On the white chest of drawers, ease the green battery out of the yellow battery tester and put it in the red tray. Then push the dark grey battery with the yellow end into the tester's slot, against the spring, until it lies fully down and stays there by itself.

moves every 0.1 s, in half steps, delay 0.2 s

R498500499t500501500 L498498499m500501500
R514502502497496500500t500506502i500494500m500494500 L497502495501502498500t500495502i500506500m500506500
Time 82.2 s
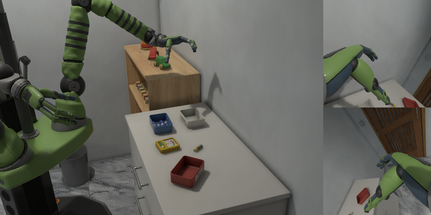C526 R427606485584548525524507403118t515472641i523610644m506610644e291551536 L518611629522543413408539496118t515527641i523390644m506390644e405551660

R540508505492490501500t500511502i500488500m500488500 L495508485504504495500t500489502i500512500m500512500
R561516518484484500500t500511504i500488500m500488500 L492518472509506492500t500489502i500512500m500512500
R569524533479478500500t500512501i500488500m500488500 L490526460515510489500t500491503i500512500m500512500
R563526549474474499500t500510500i500488500m500488500 L487530454517512486500t500491501i500512500m500512500
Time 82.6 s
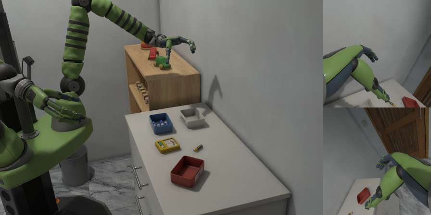C526 R431607486583549526528504404107t515480643i523602644m506602644e294550534 L518612628522544413409540498107t515520643i523398644m506398644e405551660

R558526555473472501500t500506498i500488500m500488500 L486532451519514484500t500491500i500512500m500512500
R553526558473472501500t500505499i500488500m500488500 L485534450519514484500t500495498i500512500m500512500
R553526556473472501500t500506501i500488500m500488500 L485536450519514484500t500498498i500512500m500512500
R555528555473472501500i500488500m500488500 L482536450519514484500t500499497i500512500m500512500
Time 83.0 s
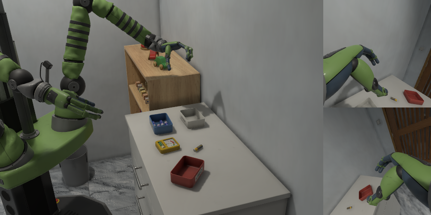C526 R443613495578554531543489410081t515491644i523587644m506587644e305547529 L516619619519552417413548509080t515508645i523413644m506413644e406551660

R558532552473472501500t500508499i500488500m500488500 L482538450519514484500t500494499i500512500m500512500
R556532548476474500500t500506500i500488500m500488500 L482536453516512485500t500490502i500512500m500512500
R550528543477476499500t500510501i500488500m500488500 L484534457515512486500t500488502i500512500m500512500
R546524539480478499500t500512502i500488500m500488500e563498485 L484530460515512486500t500489502i500512500m500512500
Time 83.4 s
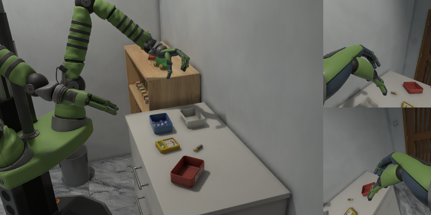C526 R453619506572560534558475422060t515497645i523572644m506572644e317545524 L513626611518560422419554523064t515507643i523428644m506428644e409552660

R546526539477476499500t500512501i500495500m500495500e571498516 L483532459516512487500t500489501i500512500m500512500
R549532544476476500500t500512501i500496500m500495500e581500535 L481538457516512487500t500488501i500507500m500507500
R553536548475474502500t500512501m500498500e585504539 L478540455517512486500t500488501i500506500m500505500
R554540551475472502500t500504500m500499499e587510537 L477542454519512484500t500488501i500504500m500504500
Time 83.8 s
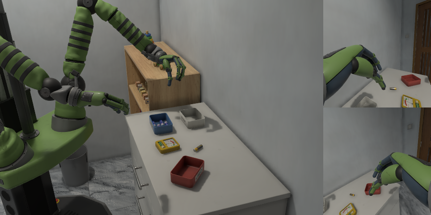C526 R462624513567565535568465436035t515511646i523560644m506561644e329544521 L510633603518566427426558534035t515493646i523443644m506443644e411553660

R553540548473472501500t500511501i499492497m500495498 L474544451519514484500t500488500m500503500
R549544547473472501500t499502500i500499500m500499500 L472546453519514484500t500488500
R549544547473472501500t499504500m500500501 L472546453517514486500t500499500i500501499m500501499
R548544546475472502500t500505500i500499500m500499500 L471544454517514483500t500490500i499507497m500504498
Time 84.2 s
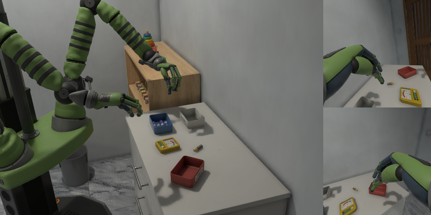C526 R472632522560572535578456456019t515522647i523555643m506557643e344546529 L507642595518572433435560546015t515478647i523448644m506448644e414553660

R546544545474472499500t500499499i500502500m500501500 L470546456519514484500t500497500i500499500m501500500
R544546543474472499500t500500499m500501500 L470546456519514484500i500498501m500499501
R544548543473472501500e575536548 L467546456519514484500t500497500i500499500m500499500
R544548541473472501500t500501500e572540557 L468546457519514484500t500487499i498508497m499504498
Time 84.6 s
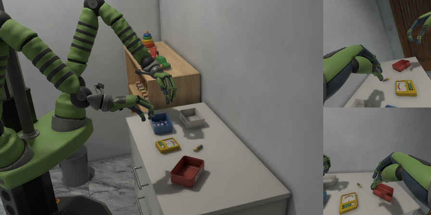C526 R481641531554578532584451478018t515524647i523556643m506557643e359550536 L502651587520577440445560559006t515471647i523451643m506449643e419555659

R544548541473472501500e571544558 L467548459519514484500t500501500i500499500m500499500
R543548536473472501500e569552564 L466548460519512484500t500503499
R541550535473472501500e566554559 L467550461516512485500t500505500
R540550534473472501500e560552546 L470548464515512486500
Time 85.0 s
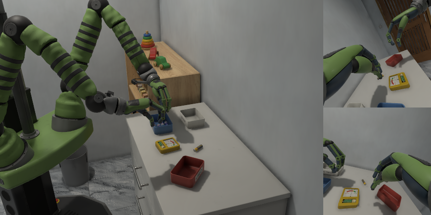C526 R489650538548584527586450502019t515524646i523558644m506558643e372557546 L497660580523582448457557570001t515467647i522451643m506450643e423556658

R531542529479478500500e549544534 L478540473511508491500
R521532521487484500500e536536531 L487526481507504495500
R513522516490490499500e525532532 L493518489503502497500
R510520513493492499500e522530532 L495516493e519506484
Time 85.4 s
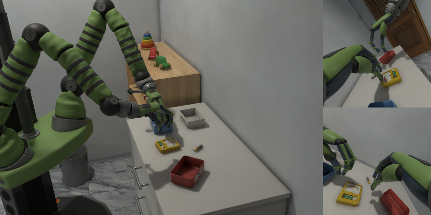C526 R496660544543588521585453524019t515524646i523558644m506558643e383566555 L493669574526584453465554577007t515470646i523448643m506447643e430559657

R511518512493492499500e520528525 L495516493501502498500e516500466
R511520512493492499500e520524517 L495514493e513494451
R508526512494494500500 L498518493e514494441
R504530514496496499500 L500522494e519496435
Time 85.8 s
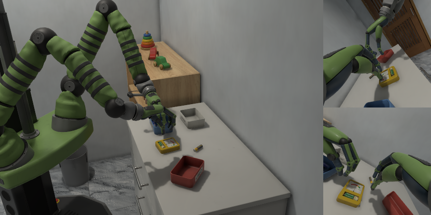C526 R498663546542589519583454530019t515524646i523558644m506558643e387571560 L492672573527584453467553578007t515470646i523448643m506447643e433560654

R503534515 L500524494e522500432
R501534514 L501524496e521502436
R501536514 L500524494e519506440
R499530510 L501518496e515506452
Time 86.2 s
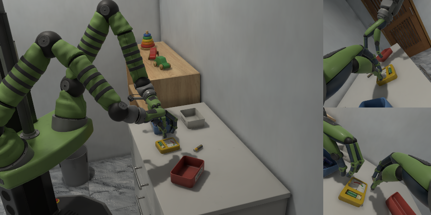C526 R500670549542589518582455534019t515524646i523558644m506558643e390575563 L492677572527584454467553578007t515470646i523448643m506447643e436559643

R498516506 Le508502472
hold
R497498500
hold
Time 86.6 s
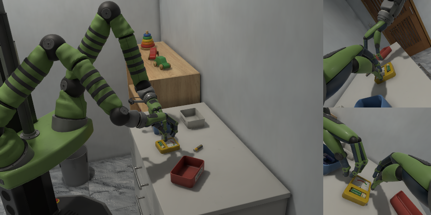C526 R500675551542589518582454534019t515524646i523558644m506558643e392579565 L493680571527585454467553578007t515470646i523448643m506447643e439560634

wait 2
L496498499
R496496499 L494496498
hold
L496496499
hold
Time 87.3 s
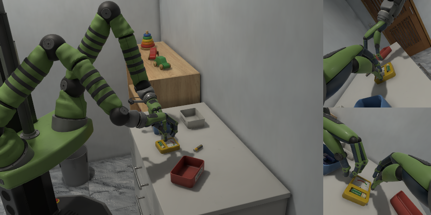C526 R500675551542589518582454534019t515524646i523558644m506558643e392579565 L493680571527585454467553578007t515470646i523448643m506447643e439560634

hold
R498516493499502502500 L501514493501504498500
R499532486499504502500 L506528487501506498500e534520458
R499540486500506500500 L507536485e537524445
R498532490 L505530488500504500500e528520445
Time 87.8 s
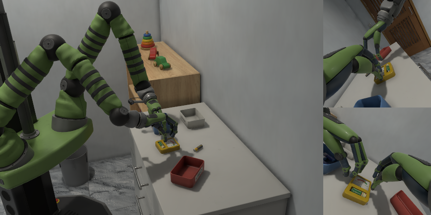C526 R500676550542589517583455534019t515524646i523558644m506558643e392579565 L493681571527585454468553579007t515470646i523448643m506447643e439560634

R497524497 L500524494e522518453
R497518500 L498520499e518514457
R497514500 L498514499e512510468
hold
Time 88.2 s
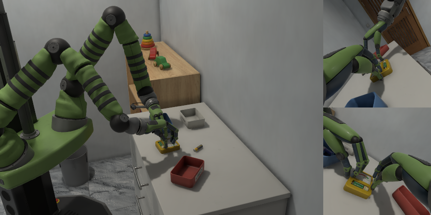C526 R500682549542589517583455532019t515524646i523558644m506558643e396583567 L494686569525584453470553579007t515470646i523448643m506447643e445564624

L498512499i500501501m500501500
Rt501497500
Li500502501
hold
Rt501496500 Lm500502500
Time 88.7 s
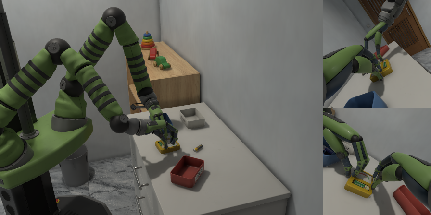C526 R500682549542589517583455532018t515526646i523558644m506558643e396583567 L494686569526584452470554579008t515470646i523447644m506447644e446565621

R499506502
R498504506t500495500
R498502511 Li500502501
R497502513
R494502513500498500500t502495500
R492502512t502496500 Li500502500
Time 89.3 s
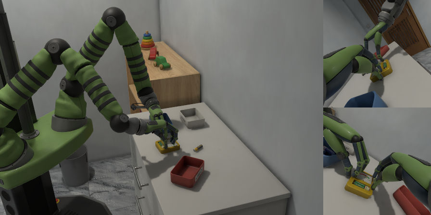C526 R500682550542589516583455532019t514524646i523558644m506558643e396583567 L494686569526584452470554578007t515470646i523448644m506448644e446565622

R494502510
R495498509
R496492507t503497500
R495486506t504497500
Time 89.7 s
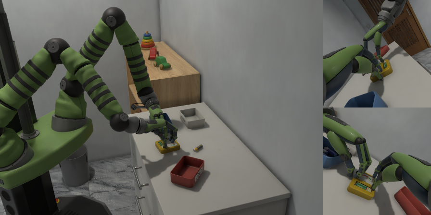C526 R500682551542589516583455533020t513523646i523558644m506558643e395583568 L494686569526584452470554578007t515470646i523448644m506448644e446565622

R496482505
R495482503t505499500
R496482502
R498486499t504500500
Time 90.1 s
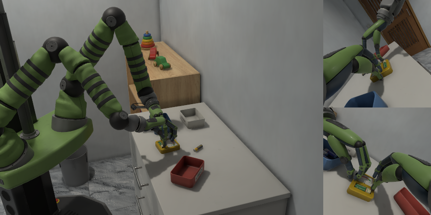C526 R499680552542589516583455533022t514521646i523558644m506558643e394582568 L494686569526584452470554578007t515470646i523448644m506448644e446565622

R501490496t504500500 Lm499500500
R501494493t503500500 Li499502500
R501496490t503500500
R502494489t502500500
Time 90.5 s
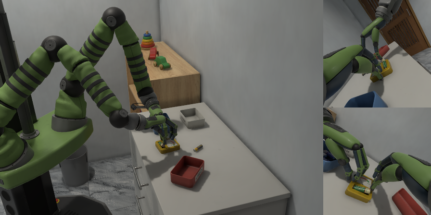C526 R500678551542589516583455533021t516522647i523558644m506558643e393581567 L494686569526584452470554578007t515470646i523448644m506448644e446565622

R502494489499502502500t501501500 Lm501499499
R501494493497506513500t499501500 Li500503499
R497498497495512525500t497501500
R494500500493516533500e483484501 Lm500500501
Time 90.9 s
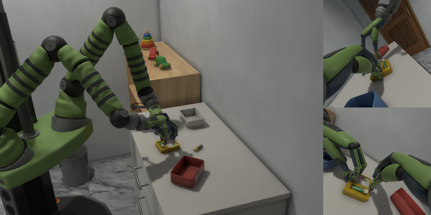C526 R500678549541590516584456532020t518523647i523558644m506558643e394580566 L494686569525584452470554578007t515470646i523447644m506448643e446565622

R493500502493518536500e487492510
R493500502492518538500
R495500503490518536500
R496500502490516536500 Li499503500
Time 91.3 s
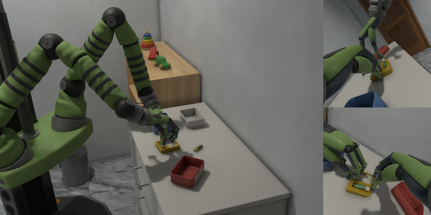C526 R499678549523597509594476525020t515524647i523558644m506558643e391578566 L494686569526584452470554578007t515470646i523447643m506447644e446565622

R496500502491516535500
R494502500493518536500
R493502499491518535500e519552545 Lm500501500
R493502499493512523500
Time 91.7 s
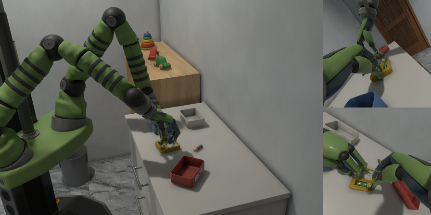C526 R497679549501600502599499516020t515524647i523558644m506558644e392580568 L494686569526584452470554578007t515470646i523447643m506447644e446565622

R496500499
Li500504501
hold
Li500504500
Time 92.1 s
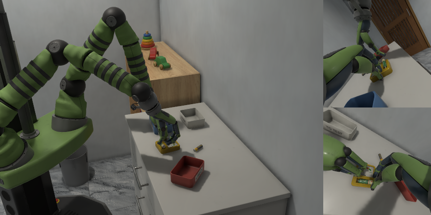C526 R496679549488599499599512509020t515524647i523558644m506558644e394586573 L494686569526584452470554578007t515470646i523448644m506447644e446565622

hold
hold
R497510503500502500500
R496520505 Li499503499
R496528505
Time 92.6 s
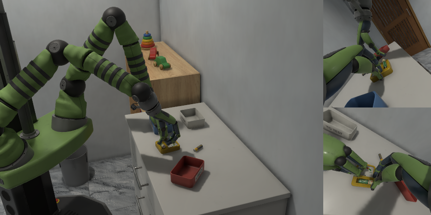C526 R496679549488599499599512509020t515524647i523558644m506558644e394586574 L494686569526584452470555578007t515470646i524448644m506448644e446565622

R499524502
R497516500 Lm500499500
hold
hold
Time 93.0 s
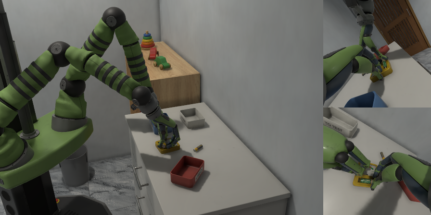C526 R496684550488599499599512509020t515524647i523558643m506558644e395588574 L494686569526584452470554578007t515470646i523448644m506448644e446565622

Rt500502500i500499501m500498500
Rt500505500i500497501m500495500
Ri500497501
Rt500504499i500496500m500495500
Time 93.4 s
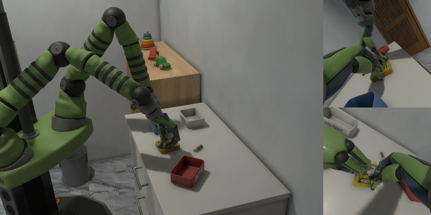C526 R496684550488599499599512509018t515524647i523557643m506557644e395588575 L494686569526584452470554578007t515470646i523448644m506447644e446565621

Rt500504499i500496500m500495500
Rt500499500i500501500m500495500 Li499504499
Rm500495500
Rm500495500
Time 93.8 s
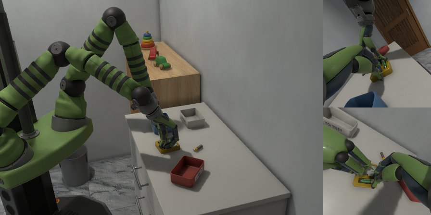C526 R496684550488599499599512509008t515529646i523554644m506551644e395588575 L494686569525584452470554578007t515470646i523448644m506447644e446565622

Rt500504500i500499500m500501500
Rt500508500i500496499m500500499
Rt501512499i499494498m500500498
Rm500498498 Li500504500
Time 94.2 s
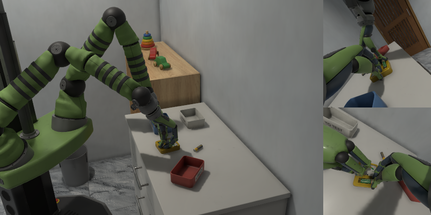C526 R496684550488599499599512509009t515527646i523554643m506548644e395588575 L494686569525584452470554578007t515470646i523448643m506447644e446565621

R498502499t501510500m500498499
R501502493i499493498
R502502489
R504502483i499494498
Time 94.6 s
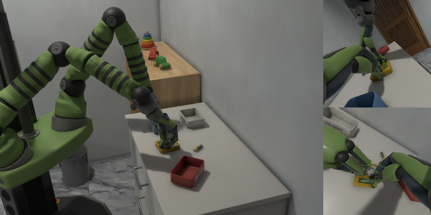C526 R496684550488599499599512509006t515530646i523553643m506547642e395588575 L494686569526584452470554578007t515470646i523448644m506447644e446565621

R503502481t501507500i499496499e509498484 Li499505499
R502502483t500502500i500498499
Rt500499500i500500499m500501500 Li499506498
R498502496t500498500i500501500m500502500
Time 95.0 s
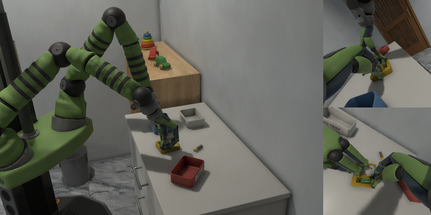C526 R497684548488599499599512509005t515529646i523553644m506546642e396589573 L494686569526584452470554578008t515470646i523447644m506447644e446565621

Rt500498500i500502500m500503500
Rt500498500i500503500m500504500
Rt500497500i500504500
Ri500505500
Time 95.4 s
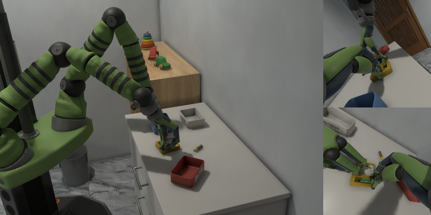C526 R497684547488599499599512509010t514526646i523554643m506548642e397588572 L494686569526584452470554578007t515470646i523447644m506447644e446565622

Ri500504501
R497498500i500504501 Li498506499
R496498502t501499500i500503502
R496498502 Li499507498
Rt500501500 Li499507498
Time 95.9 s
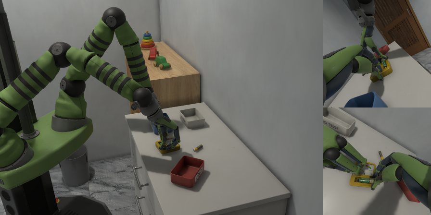C526 R497684547488599499599512509015t514524646i523557642m506551642e397588572 L494686569526584452470554578007t515470646i523447644m506447644e446565621

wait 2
R499500502
R497502503t500503500i501500501m500500502
Rt500505500i501497501m500498502
Ri501496500m500497501
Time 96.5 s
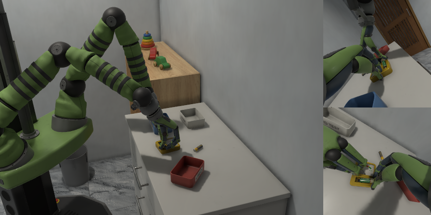C526 R497684548488599499599512509014t515525646i522558643m506551642e396588572 L494686569526584452470555578007t515470646i523447644m506447644e446565622

Rt500505500i500496501m500495500
Rt500501500i500499500m500499500
Rt501506500i499497499m500499499
Rt501511500i499495497m500499498
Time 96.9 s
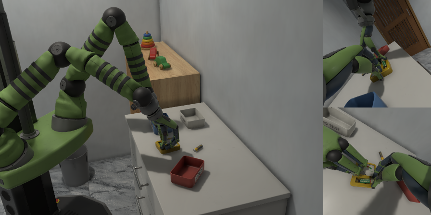C526 R497684548488599499599512509008t514528646i523555644m506547644e396588573 L494686569526584452470555578007t515470646i523447644m506447644e446565622

Rt501513499i499493497m500498498
Ri499492497m500497499
R497498497 Li499507497
R498494496m500499500
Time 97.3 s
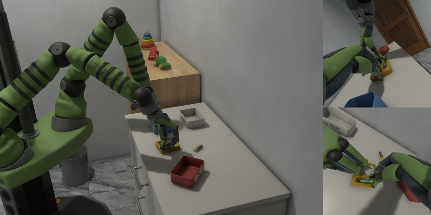C526 R497684548488599499599512509005t514531646i523555643m506546642e396588573 L494686569526584452470555578007t515470646i523447644m506447644e446565622

R500484494t502510500i498492497 Li499508497
R500472494500498500500
R500462494t502511500i498489497m500498500 Li499508498
R500460494t502509500i498490497 Lm500501500
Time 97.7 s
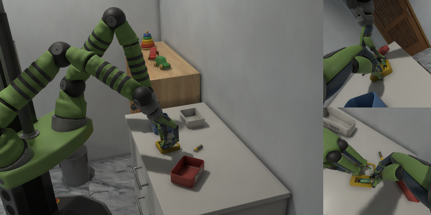C526 R497683547488599499599512509003t514532646i524555644m506545642e396588573 L494686569526584452470554578007t515470646i523447643m506447644e446565621

R500470497
hold
R498496499
hold
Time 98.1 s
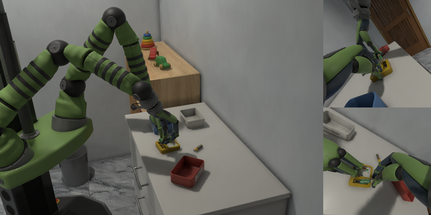C526 R497677547488599499599512509003t514531646i524555644m506544642e395586572 L494686569526584452470554578007t515470646i524447644m506448644e446565621

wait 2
R503486481502502494500 L494496500i498508498
R510472461505504488500e499472465 L497478500
R520462430511508478500 L498460499504498501500
R524462413515510470500 L505448494504498501500t500503500i500497500m500497500
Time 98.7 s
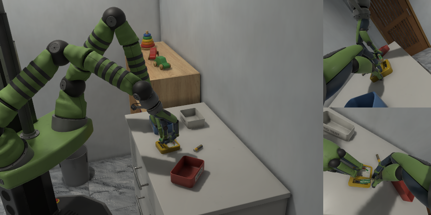C526 R497677546488599499599512509003t514531646i523555644m506543642e395586572 L494686569526584452470554579007t515470646i523448644m506448644e445564622

R526476401514512465500e508466420 L525452487510492506500t500509500i501486502m500491500
R528490400516512463500e515486436 L548462478516486511500t500510500i501484502m500490500
R529502401516512463500t503511499i498490496e526506448 L567476471520480517500
R529502401516512463500e531512448 L578484467523478520500
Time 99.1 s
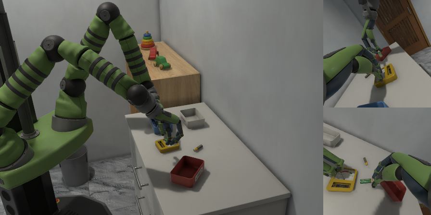C526 R502671535502600506600498505003t514531646i523555644m506543642e395578559 L495680568525585454469552580006t515471646i522453642m506447644e438559627

R529504401514512462500t503512499 L584490464524476521500
R528502403513512466500i498489495 L584490464526474519500
R525504416510508477500i498489496 L581494464524476518500
R521504436e532532472 L580498465521478515500
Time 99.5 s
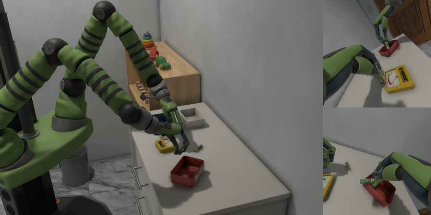C526 R510671515528595515596473495003t514531646i523555644m506543642e400579549 L509676563518594471452535581026t515480647i523438644m506438644e436558623

R511502465501500496500e522526490 L577504469520480514500
L572506472518480513500
L562506474515484510500
R497500500 L551506478512486508500
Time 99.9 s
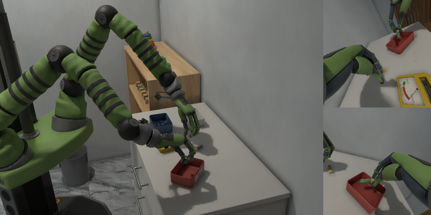C526 R515671503538591518593463490003t514531646i524555644m506543642e406584543 L524677558510599486438517576027t515480647i523438644m506438644e440562613

L532504488
L512500495503496503500
L500498500
hold
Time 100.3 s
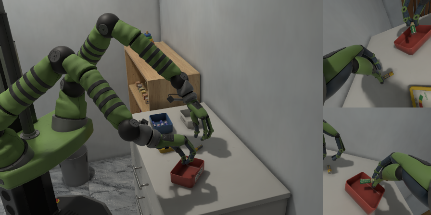C526 R515671502538591518592463490003t514531646i524555644m506543642e406585543 L533678555505600495431508572027t515480647i523438644m506438644e442568600

hold
hold
R497514500t504513499i498488495m500499499 L492510491506498505500
R496534499t504514499i497487494m500498499 L487524481512496510500
R494554498 L483536470517494514500
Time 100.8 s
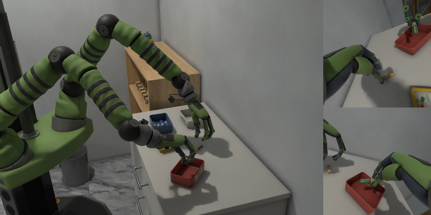C526 R515672502538591518592463490003t514531646i524555644m506543642e406585543 L534678555504600495430507571027t515480647i523438644m506438644e443568599

R494558495500502497500 L483540470518492516500
R496550499 L485536477514492512500
R497536500 L490530487509496508500
R497526500 L495524496503498503500
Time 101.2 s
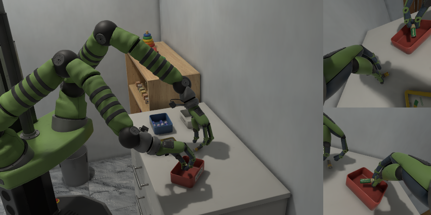C526 R515680502538591518592463490002t515532646i523555644m506543642e409589544 L532684551496600504428495569027t515480647i523438644m506438644e441573586

R497522500 L497520500e509516487
L497512500e507510492
hold
hold
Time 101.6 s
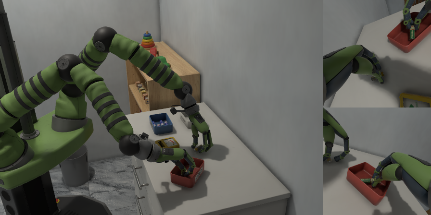C526 R515686502539590518592462490002t515532646i523555644m506543642e412593545 L531689549493599507427490567027t515480647i523438644m506438644e441577580

Rt503511500i499490496 Lt500497500i501502500m500503500
Rt501504500i500497499m500499500 Lt500495500i501504500m500505500
Rt500499500i500501500m500501500 Lt500495500m500505500
Rt500499500i499502500m500502500 Lt500495500i500504501m500505500
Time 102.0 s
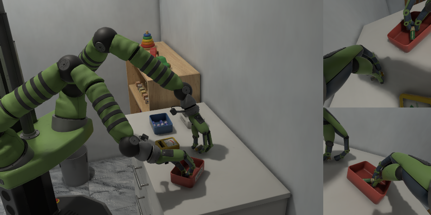C526 R515687502539590518592462490003t515531646i523555644m506543642e412594545 L531690549493600507427490567024t515479647i523440643m506439644e441577580

Rt500498500i499502500m500503500 Lt500495500i500504501m500505500
Rt500497500i499502499m500503500 Li500504501m500505500
Rt500494500i500505499m500508500 Lt500501500i500505500m500505500
Rt500492501i500506500m500514501 Lt500497500i499502499m500501499
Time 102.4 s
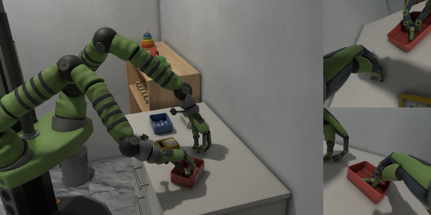C526 R515687502539590518592462490007t514530646i523558645m506545642e412594545 L531690549493600507427490567013t515473647i523445644m506445644e441577580

Ri500503500 Lt500490500i499504498m500501498
Rt500496500i500499500 Lt501483500i498506497m500502498
Rm500503501 Lt501483499
Rm500502501 Li499508497m500505498
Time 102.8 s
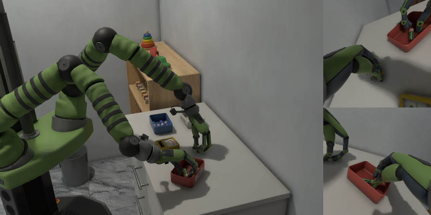C526 R515687502539590518592462490022t514523647i523563644m506557643e412594545 L531690549493600507427490567012t515474646i523447644m506447644e441577580

hold
R497490500 L499494502
R497478500 L497484500
R497456500 L497470500
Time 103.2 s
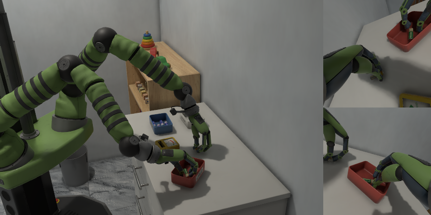C526 R515687502539590518592462490024t514522647i523561644m506560644e412594545 L531690549493599507427490567010t514472646i523447644m506446644e441577580

R497440500 L497458500
R497428500 L499448502
R499428502 L498448499
R498448499 L498462499
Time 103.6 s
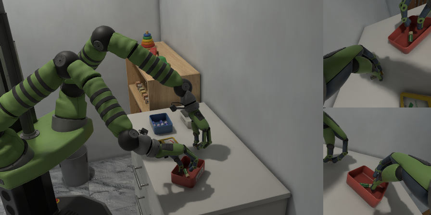C526 R515681502539590518592462490024t514522647i523561644m506560644e409590544 L531686549493599507427490567010t514471646i524447644m506446644e440576580

R498474499
Lt503486500
hold
hold
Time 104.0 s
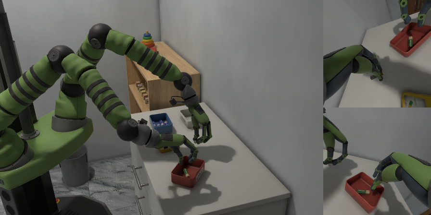C526 R515671502539590518592462490024t514522647i523561644m506560644e406584544 L531679549493599507427490567010t514471646i524447644m506446644e437573581

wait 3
R499500502
hold
hold
R497498500
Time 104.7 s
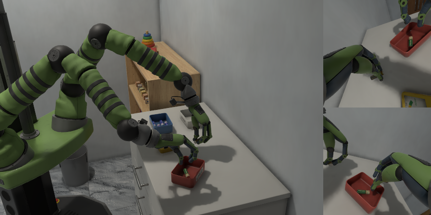C526 R515671502539590518592462490024t514522647i523561644m506560644e406584544 L531679549493599507427490567010t515471647i524447644m506446644e437573581

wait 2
L497498500e506500505
Le515494526
Le523488546
Le528486556
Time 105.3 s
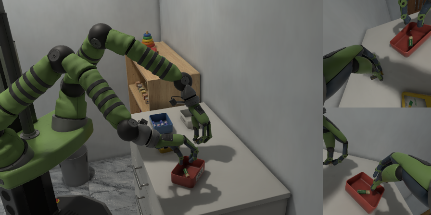C526 R515671502539590518592462490024t514522647i523561644m506560644e406584544 L531679549493599507427490567010t515471647i524447644m506446644e437573581

Le528490556
Le527494552
Le525496548
Le525498545
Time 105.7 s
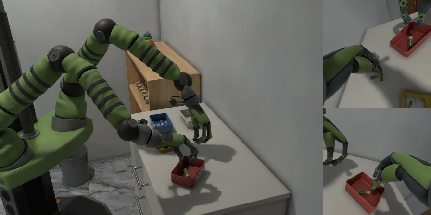C526 R515671502539590518592462490024t514522647i523561644m506560644e406584544 L531679549493599507427490567010t515471647i524447644m506446644e441571590

Le526500543
Le525502542
Le524504539
Le523506538
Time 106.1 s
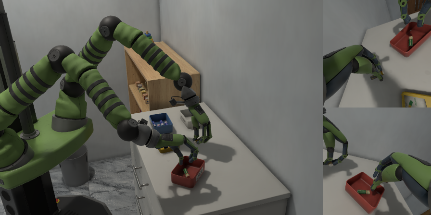C526 R515671502539590518592462490024t514522647i523561644m506560644e406584544 L531679549493599507427490567010t515471647i524447644m506446644e445570599

R497498500500498500500t501502500i500498500m500498500 L494498500499498502500e520504535
R496496507497496500500t501504500i500498499 L485494503496486502500e502494525
R494494513497494500500t500502500i500498500 L471492507492474501500
R490492523494490500500 L458490506489466501500
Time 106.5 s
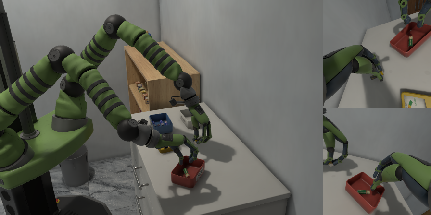C526 R515671502539590518592462490022t515522647i523560644m506559644e406584544 L531679549492599507426490567010t515471647i524447644m506446644e449570606

R488492529494488500500 L454488505487462502500
R487492536492484501500 L454488505487460502500
R487492539492484501500 L454490508487458502500
R486492541492482501500 L454490508487458502500
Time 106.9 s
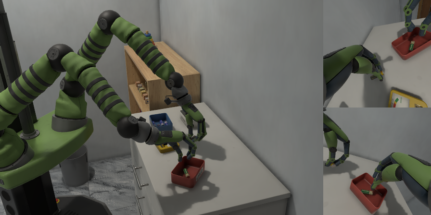C526 R514670506538591517593462496019t515524647i523558644m506558644e405583545 L525678550491600499415493553010t515471647i524447644m506446644e443565607

R488492542492484501500 L452492507489458504500
R487496539492484501500 L452494507489458504500
R488498542492482501500 L452496507489458504500
R486500541492482501500 L452496507487460502500
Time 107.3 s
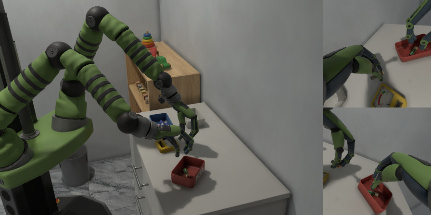C526 R512669514535592516592463510020t515524647i523558644m506558644e403582549 L515676551491599487404494526010t515471647i524447644m506446644e432560602

R486502541492482501500 L452496507489460501500
R486504541492484501500 L451498508489460501500
R486506541492482501500 L451500508487458502500
R489508538493484499500 L452502507489458504500
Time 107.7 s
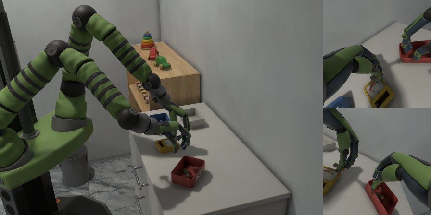C526 R509670522533593514591464522020t515524647i523558644m506558644e401581552 L507676551494597477400494500010t515471647i524447644m506446644e420557594

R490506533493486499500 L452502507489458504500
R492504528494490500500 L454502505490462502500
R492502519496492502500 L458500506490466502500
R495500512 L473500503494478500500
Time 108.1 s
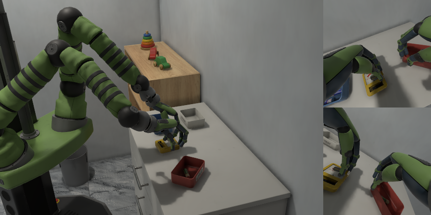C526 R508671528532594513588465532020t515524647i523558644m506558644e400582555 L499676552500595468404491475010t515471647i524447644m506446644e408557585

R496500505 L487500502497490500500
hold
hold
hold
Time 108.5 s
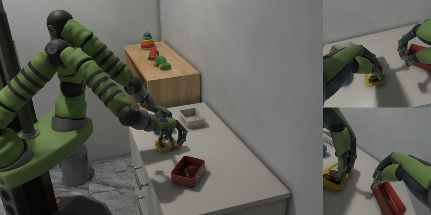C526 R507672530531594512587467535020t515524647i523558644m506558644e400582556 L495676552504593464408489463010t515471647i524447644m506446644e399558579

L496510502
L495522503500502500500
L495530506
L495528506
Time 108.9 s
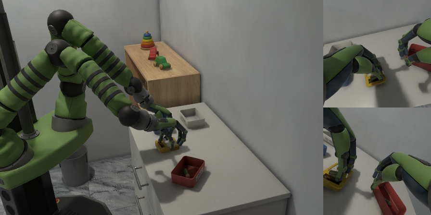C526 R507672530531594512587467535020t515524647i523558644m506558644e400582556 L495677553504593464408489463010t515471647i524447644m506446644e400558580

L496522505
L497518503t502489500i498506498m499504499
Lt501496500i499502499m500501499
Lt500501500i500499500m500499500
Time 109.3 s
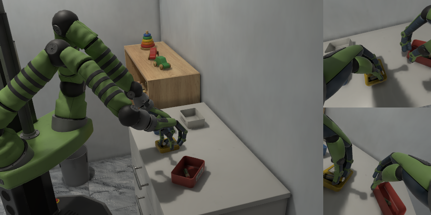C526 R507672530531594512587467535020t515524647i523558644m506558644e400582556 L494683554503593464407489464010t515471647i524447644m506446644e404559580

Lt500501500
L497500500t500502500i500498500m500497501
Lt500502500i500498500m500496501
Li500497500m500494501
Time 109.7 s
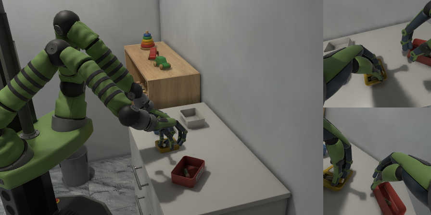C526 R507672530531594512587467535020t515524647i523558644m506558644e400582556 L494684554503593464407489464012t515473647i523445644m506446643e405559580

Lm500494501
Lm500494501
Lm500495502
L497496500m500495502
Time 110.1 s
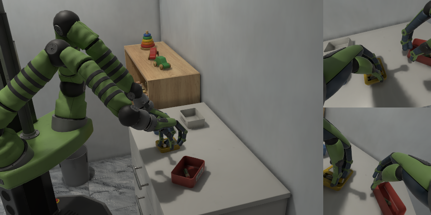C526 R507672530531594512587467535020t515524647i523558644m506558644e400582556 L494684554503593464407489464017t515475647i523443644m506443642e405559580

L499480502501502498500
L497466503501504498500t500498500i500503500m500499502
L497464510502514491500t500496500i500505500m500505500
L494474516503526484500i500505500
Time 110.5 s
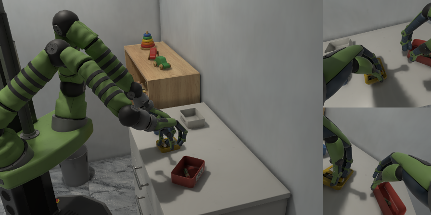C526 R507672530531594512587467535020t515524647i523558644m506558644e400582556 L494683554503593465407489464019t515475647i523442644m506439644e404559580

L493488520503534479500t500496499m500506499
L495496522503536479500t500499500m500501500
L492498522503536479500t500495500i499504498m500502499
L492498522503538479500t500499500i500501500
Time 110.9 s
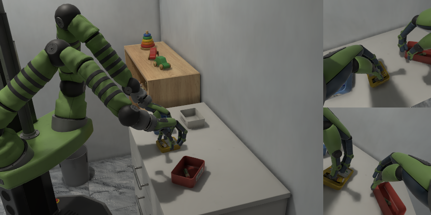C526 R507672530531594513587467535020t515524647i523558644m506558644e400582556 L494678557507594466402500480010t515471646i523448644m506445644e405555589

L492498522503538479500m500503500e544490572
L495498522503536479500i500498501
L501498517501536477500t500501500
R497498500 L510498513501536477500
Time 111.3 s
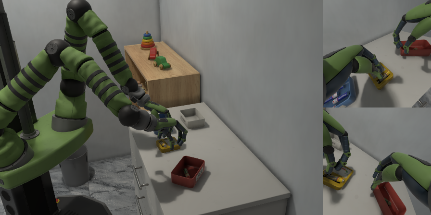C526 R507672530531594512587467535020t515524647i523558644m506558644e400582556 L493678561512593466401513503007t515469646i523449644m506447643e413552603

R495500506 L514500512503536479500
R493502515 L514502512503538479500
R488506524 L511502512503538479500
R487508531500500497500 L507504514501536480500
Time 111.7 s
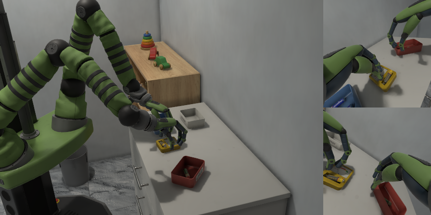C526 R507672531531594512587467535020t515524647i523558644m506558644e400582557 L496678563517592465407527526007t515470646i523448644m506448644e421552612

R483510535 L501506514503536479500
R482510540 L498508514503536479500
R481510541 L493508515503536479500e534516500
R482512540 L488510514503536479500
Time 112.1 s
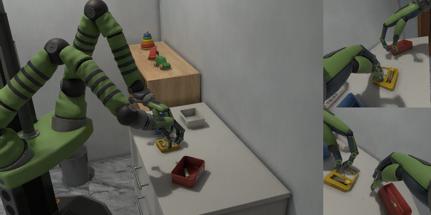C526 R504674537532594512587465535020t515524647i523558644m506558644e398581560 L497679566521590462420538547007t515470646i523448644m506448644e428554617

R483510535500502500500 L482510511503538479500
R485508530 L480512512503538479500
R488506524 L480512512503536479500
R490508518 L484510510501536480500
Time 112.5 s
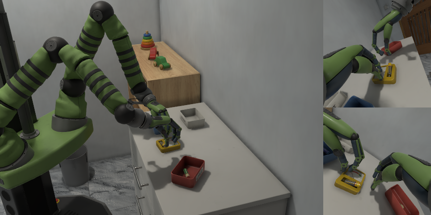C526 R502676544532594512587466534020t515524647i523558644m506558644e395581565 L495681568524588459439547564007t515470646i523448644m506448644e434557617

R491508513 L491510508501534480500
R494508513 L496510507503532481500
L499506504502522489500
hold
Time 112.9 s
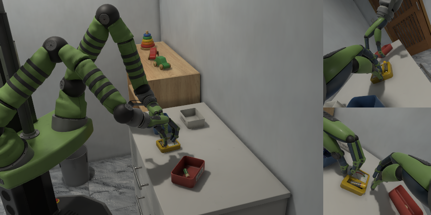C526 R500678547532594512587466534020t515524647i523558644m506558644e394582568 L493683570526585454462552576007t515470646i523448644m506448644e439561617

hold
L496498499
hold
hold
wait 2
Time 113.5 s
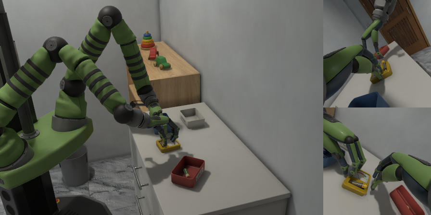C526 R500678548532594512587466534020t515524647i523558644m506558644e394582569 L493684570525585453469553579007t515470646i523448644m506448644e442562617

R500502503 L504506501500500497500
R502506507503502500500 L510516501500502497500e520518477
R502512507 L510520501
R498512506 L503518500
R494508510 L499514502
R492504519
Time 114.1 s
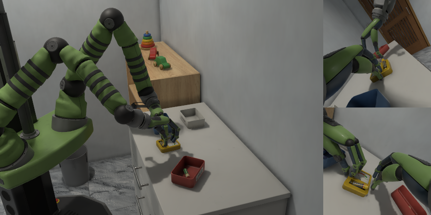C526 R501680549532594513588465533020t515524647i523558644m506558644e394583569 L495686570526584453471554579007t515470646i523447644m506448644e444565614

R492500519 Li500502500
R494498513
R494498510 Li500503500
R495500509t502499500
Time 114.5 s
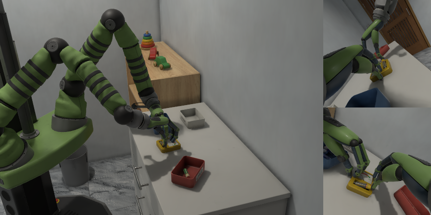C526 R500681551532594513588465533019t514524646i523558644m506558644e394584571 L495686570526584452471555579008t515470646i523446644m506447644e445565614

R495504509t503499500 Lm500501500
R495508506 Li499503500
R496510505500500500500t504499500 Lm500502500
R497510503 Li499504500
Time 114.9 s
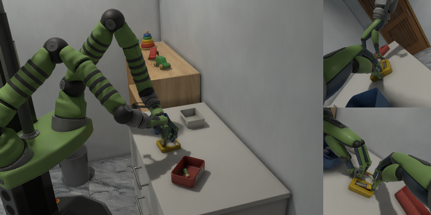C526 R499681552532594513588465533020t513524646i523558644m506558644e393584572 L495686570526583451471555578008t515470646i524447644m506447644e445565614

R500506497t505499500
R501502493
R502498489t505499500
R502494489
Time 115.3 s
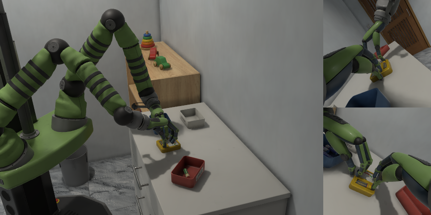C526 R499683552532594512588465533020t514524646i523558644m506558644e394585572 L495686570526583451471555578008t515470646i523447644m506448644e445565614

R501488493 Li499504500
R499482502t501499500
R493484515t500499500
R488492526t498499500 Li499505499
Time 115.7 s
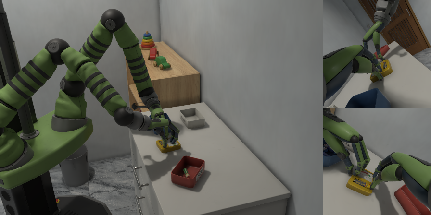C526 R500682550532594512588466533020t518524647i523558644m506558644e394584571 L495686570526583451471555578008t515470646i523447644m506448644e445565614

R488504524t497500500 Lm499501499
R493512515
R497516503
R497514500 Lm500499501
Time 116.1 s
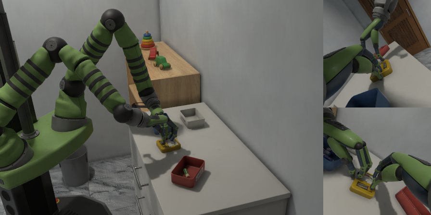C526 R499681554532594513588465533020t516523647i523558644m506558644e392583573 L495686570526583451471555578007t515470646i523447644m506448644e445565614

hold
Li500505498m501499500
hold
Rt500498500
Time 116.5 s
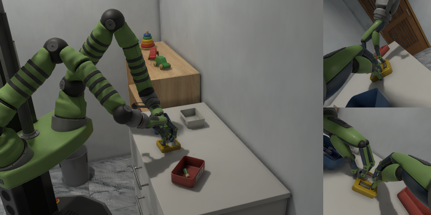C526 R498682555532594513588465533018t515525647i523558644m506558644e392584574 L495686570526583451471555578007t515470646i523447644m505448644e446565614

Rt500497500
R498504499 L497512500i499506499
R498494499 L497504500
R498484499t500497500 L497494500i498506499
R498472499t500497500 L496482499
R497462497 L497470500
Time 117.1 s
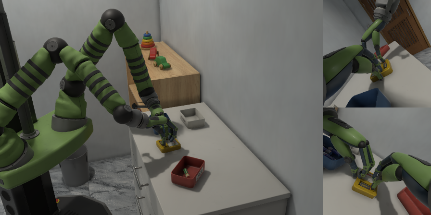C526 R498682555532594513588466533019t515524647i523558644m506558644e392584573 L495686570526584452471554579007t515470646i524447644m506448643e445565614

R492458493t500501500 L494462500i500500499
R490460487500502497500t500498500i500504500m500504500 L495462503t500503500i501494501m500497501
R485462474500506497500t500492500i500509500m500509500 L492464506502500501500t500509500i501487501m500492500
R480460462501508496500t500486499i500514500m500514500 L490462512503500503500t500514500i501483501m500486500
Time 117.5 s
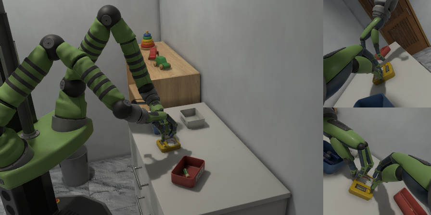C526 R498676554532594512588465533021t515522647i523558644m506558644e390580572 L495681571526584453470553579005t515470646i522452642m506448643e441562618

R475458455501508496500t500483499i500517500m500517500 L482458518505502504500t500517500i500482500m500483500
R474458451501510496500t500482498i500518500m500518500 L478454526505502504500t500519499i500482500m500482500e448470558
R474458451501510496500t500485498i500513500m500513500 L475450529503502505500t500519498i500482500m500483500e443472567
R474460451501510496500 L476450532505502507500t500516498i500485500m500485500
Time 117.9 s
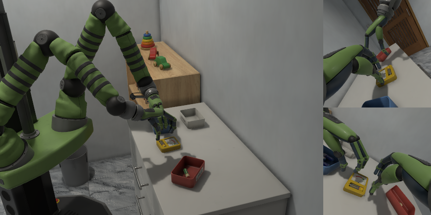C526 R495669547535593511588463529052t515508646i523575644m506575644e386575570 L493674573524586454470551580038t515485647i523432644m506432644e434557626

R472460450501510496500m500503500 L473452532505502507500m500491500
R474460451501510496500 L473452532505502507500
R474460451501510496500 L474454530505502507500
R477462454501508496500e482480487 L477456527506502505500
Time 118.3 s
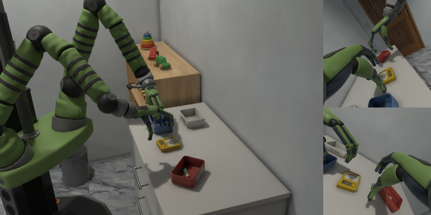C526 R492662539538592510589461523074t515496644i523585644m506585644e381570567 L489667578521587456469548582072t515503645i523416644m506415644e423552640

R480470462501506496500 L482466524505502504500
R485478474 L486474517503502503500
R490488487501504498500
hold
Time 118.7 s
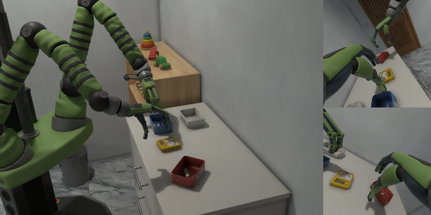C526 R488655530541591508589458518075t515496644i523585644m506586644e377566564 L484659584517589459468545584074t515504644i523415644m506415644e412552657

hold
R498498499
L497498500
hold
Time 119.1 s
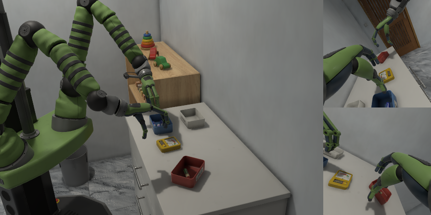C526 R487654529542590508589457516075t515496644i523585644m506586644e376565563 L484658585516590459468544584074t515504644i523415644m506415644e411552660

hold
hold
hold
hold
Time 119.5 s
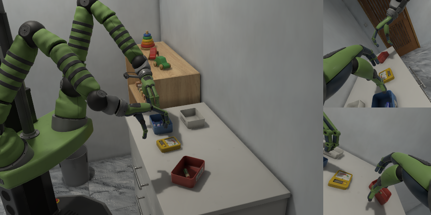C526 R487654529542590508589457516075t515496644i523585644m506586644e376565563 L484658585516590459469544584074t515504644i523415644m506415644e410552660

hold
hold
hold
hold
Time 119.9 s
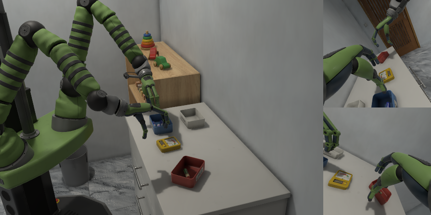C526 R487654529542590508589457516075t515496644i523585644m506586644e376565563 L484658585516590459469544584074t515504644i523415644m506415644e410552660

done
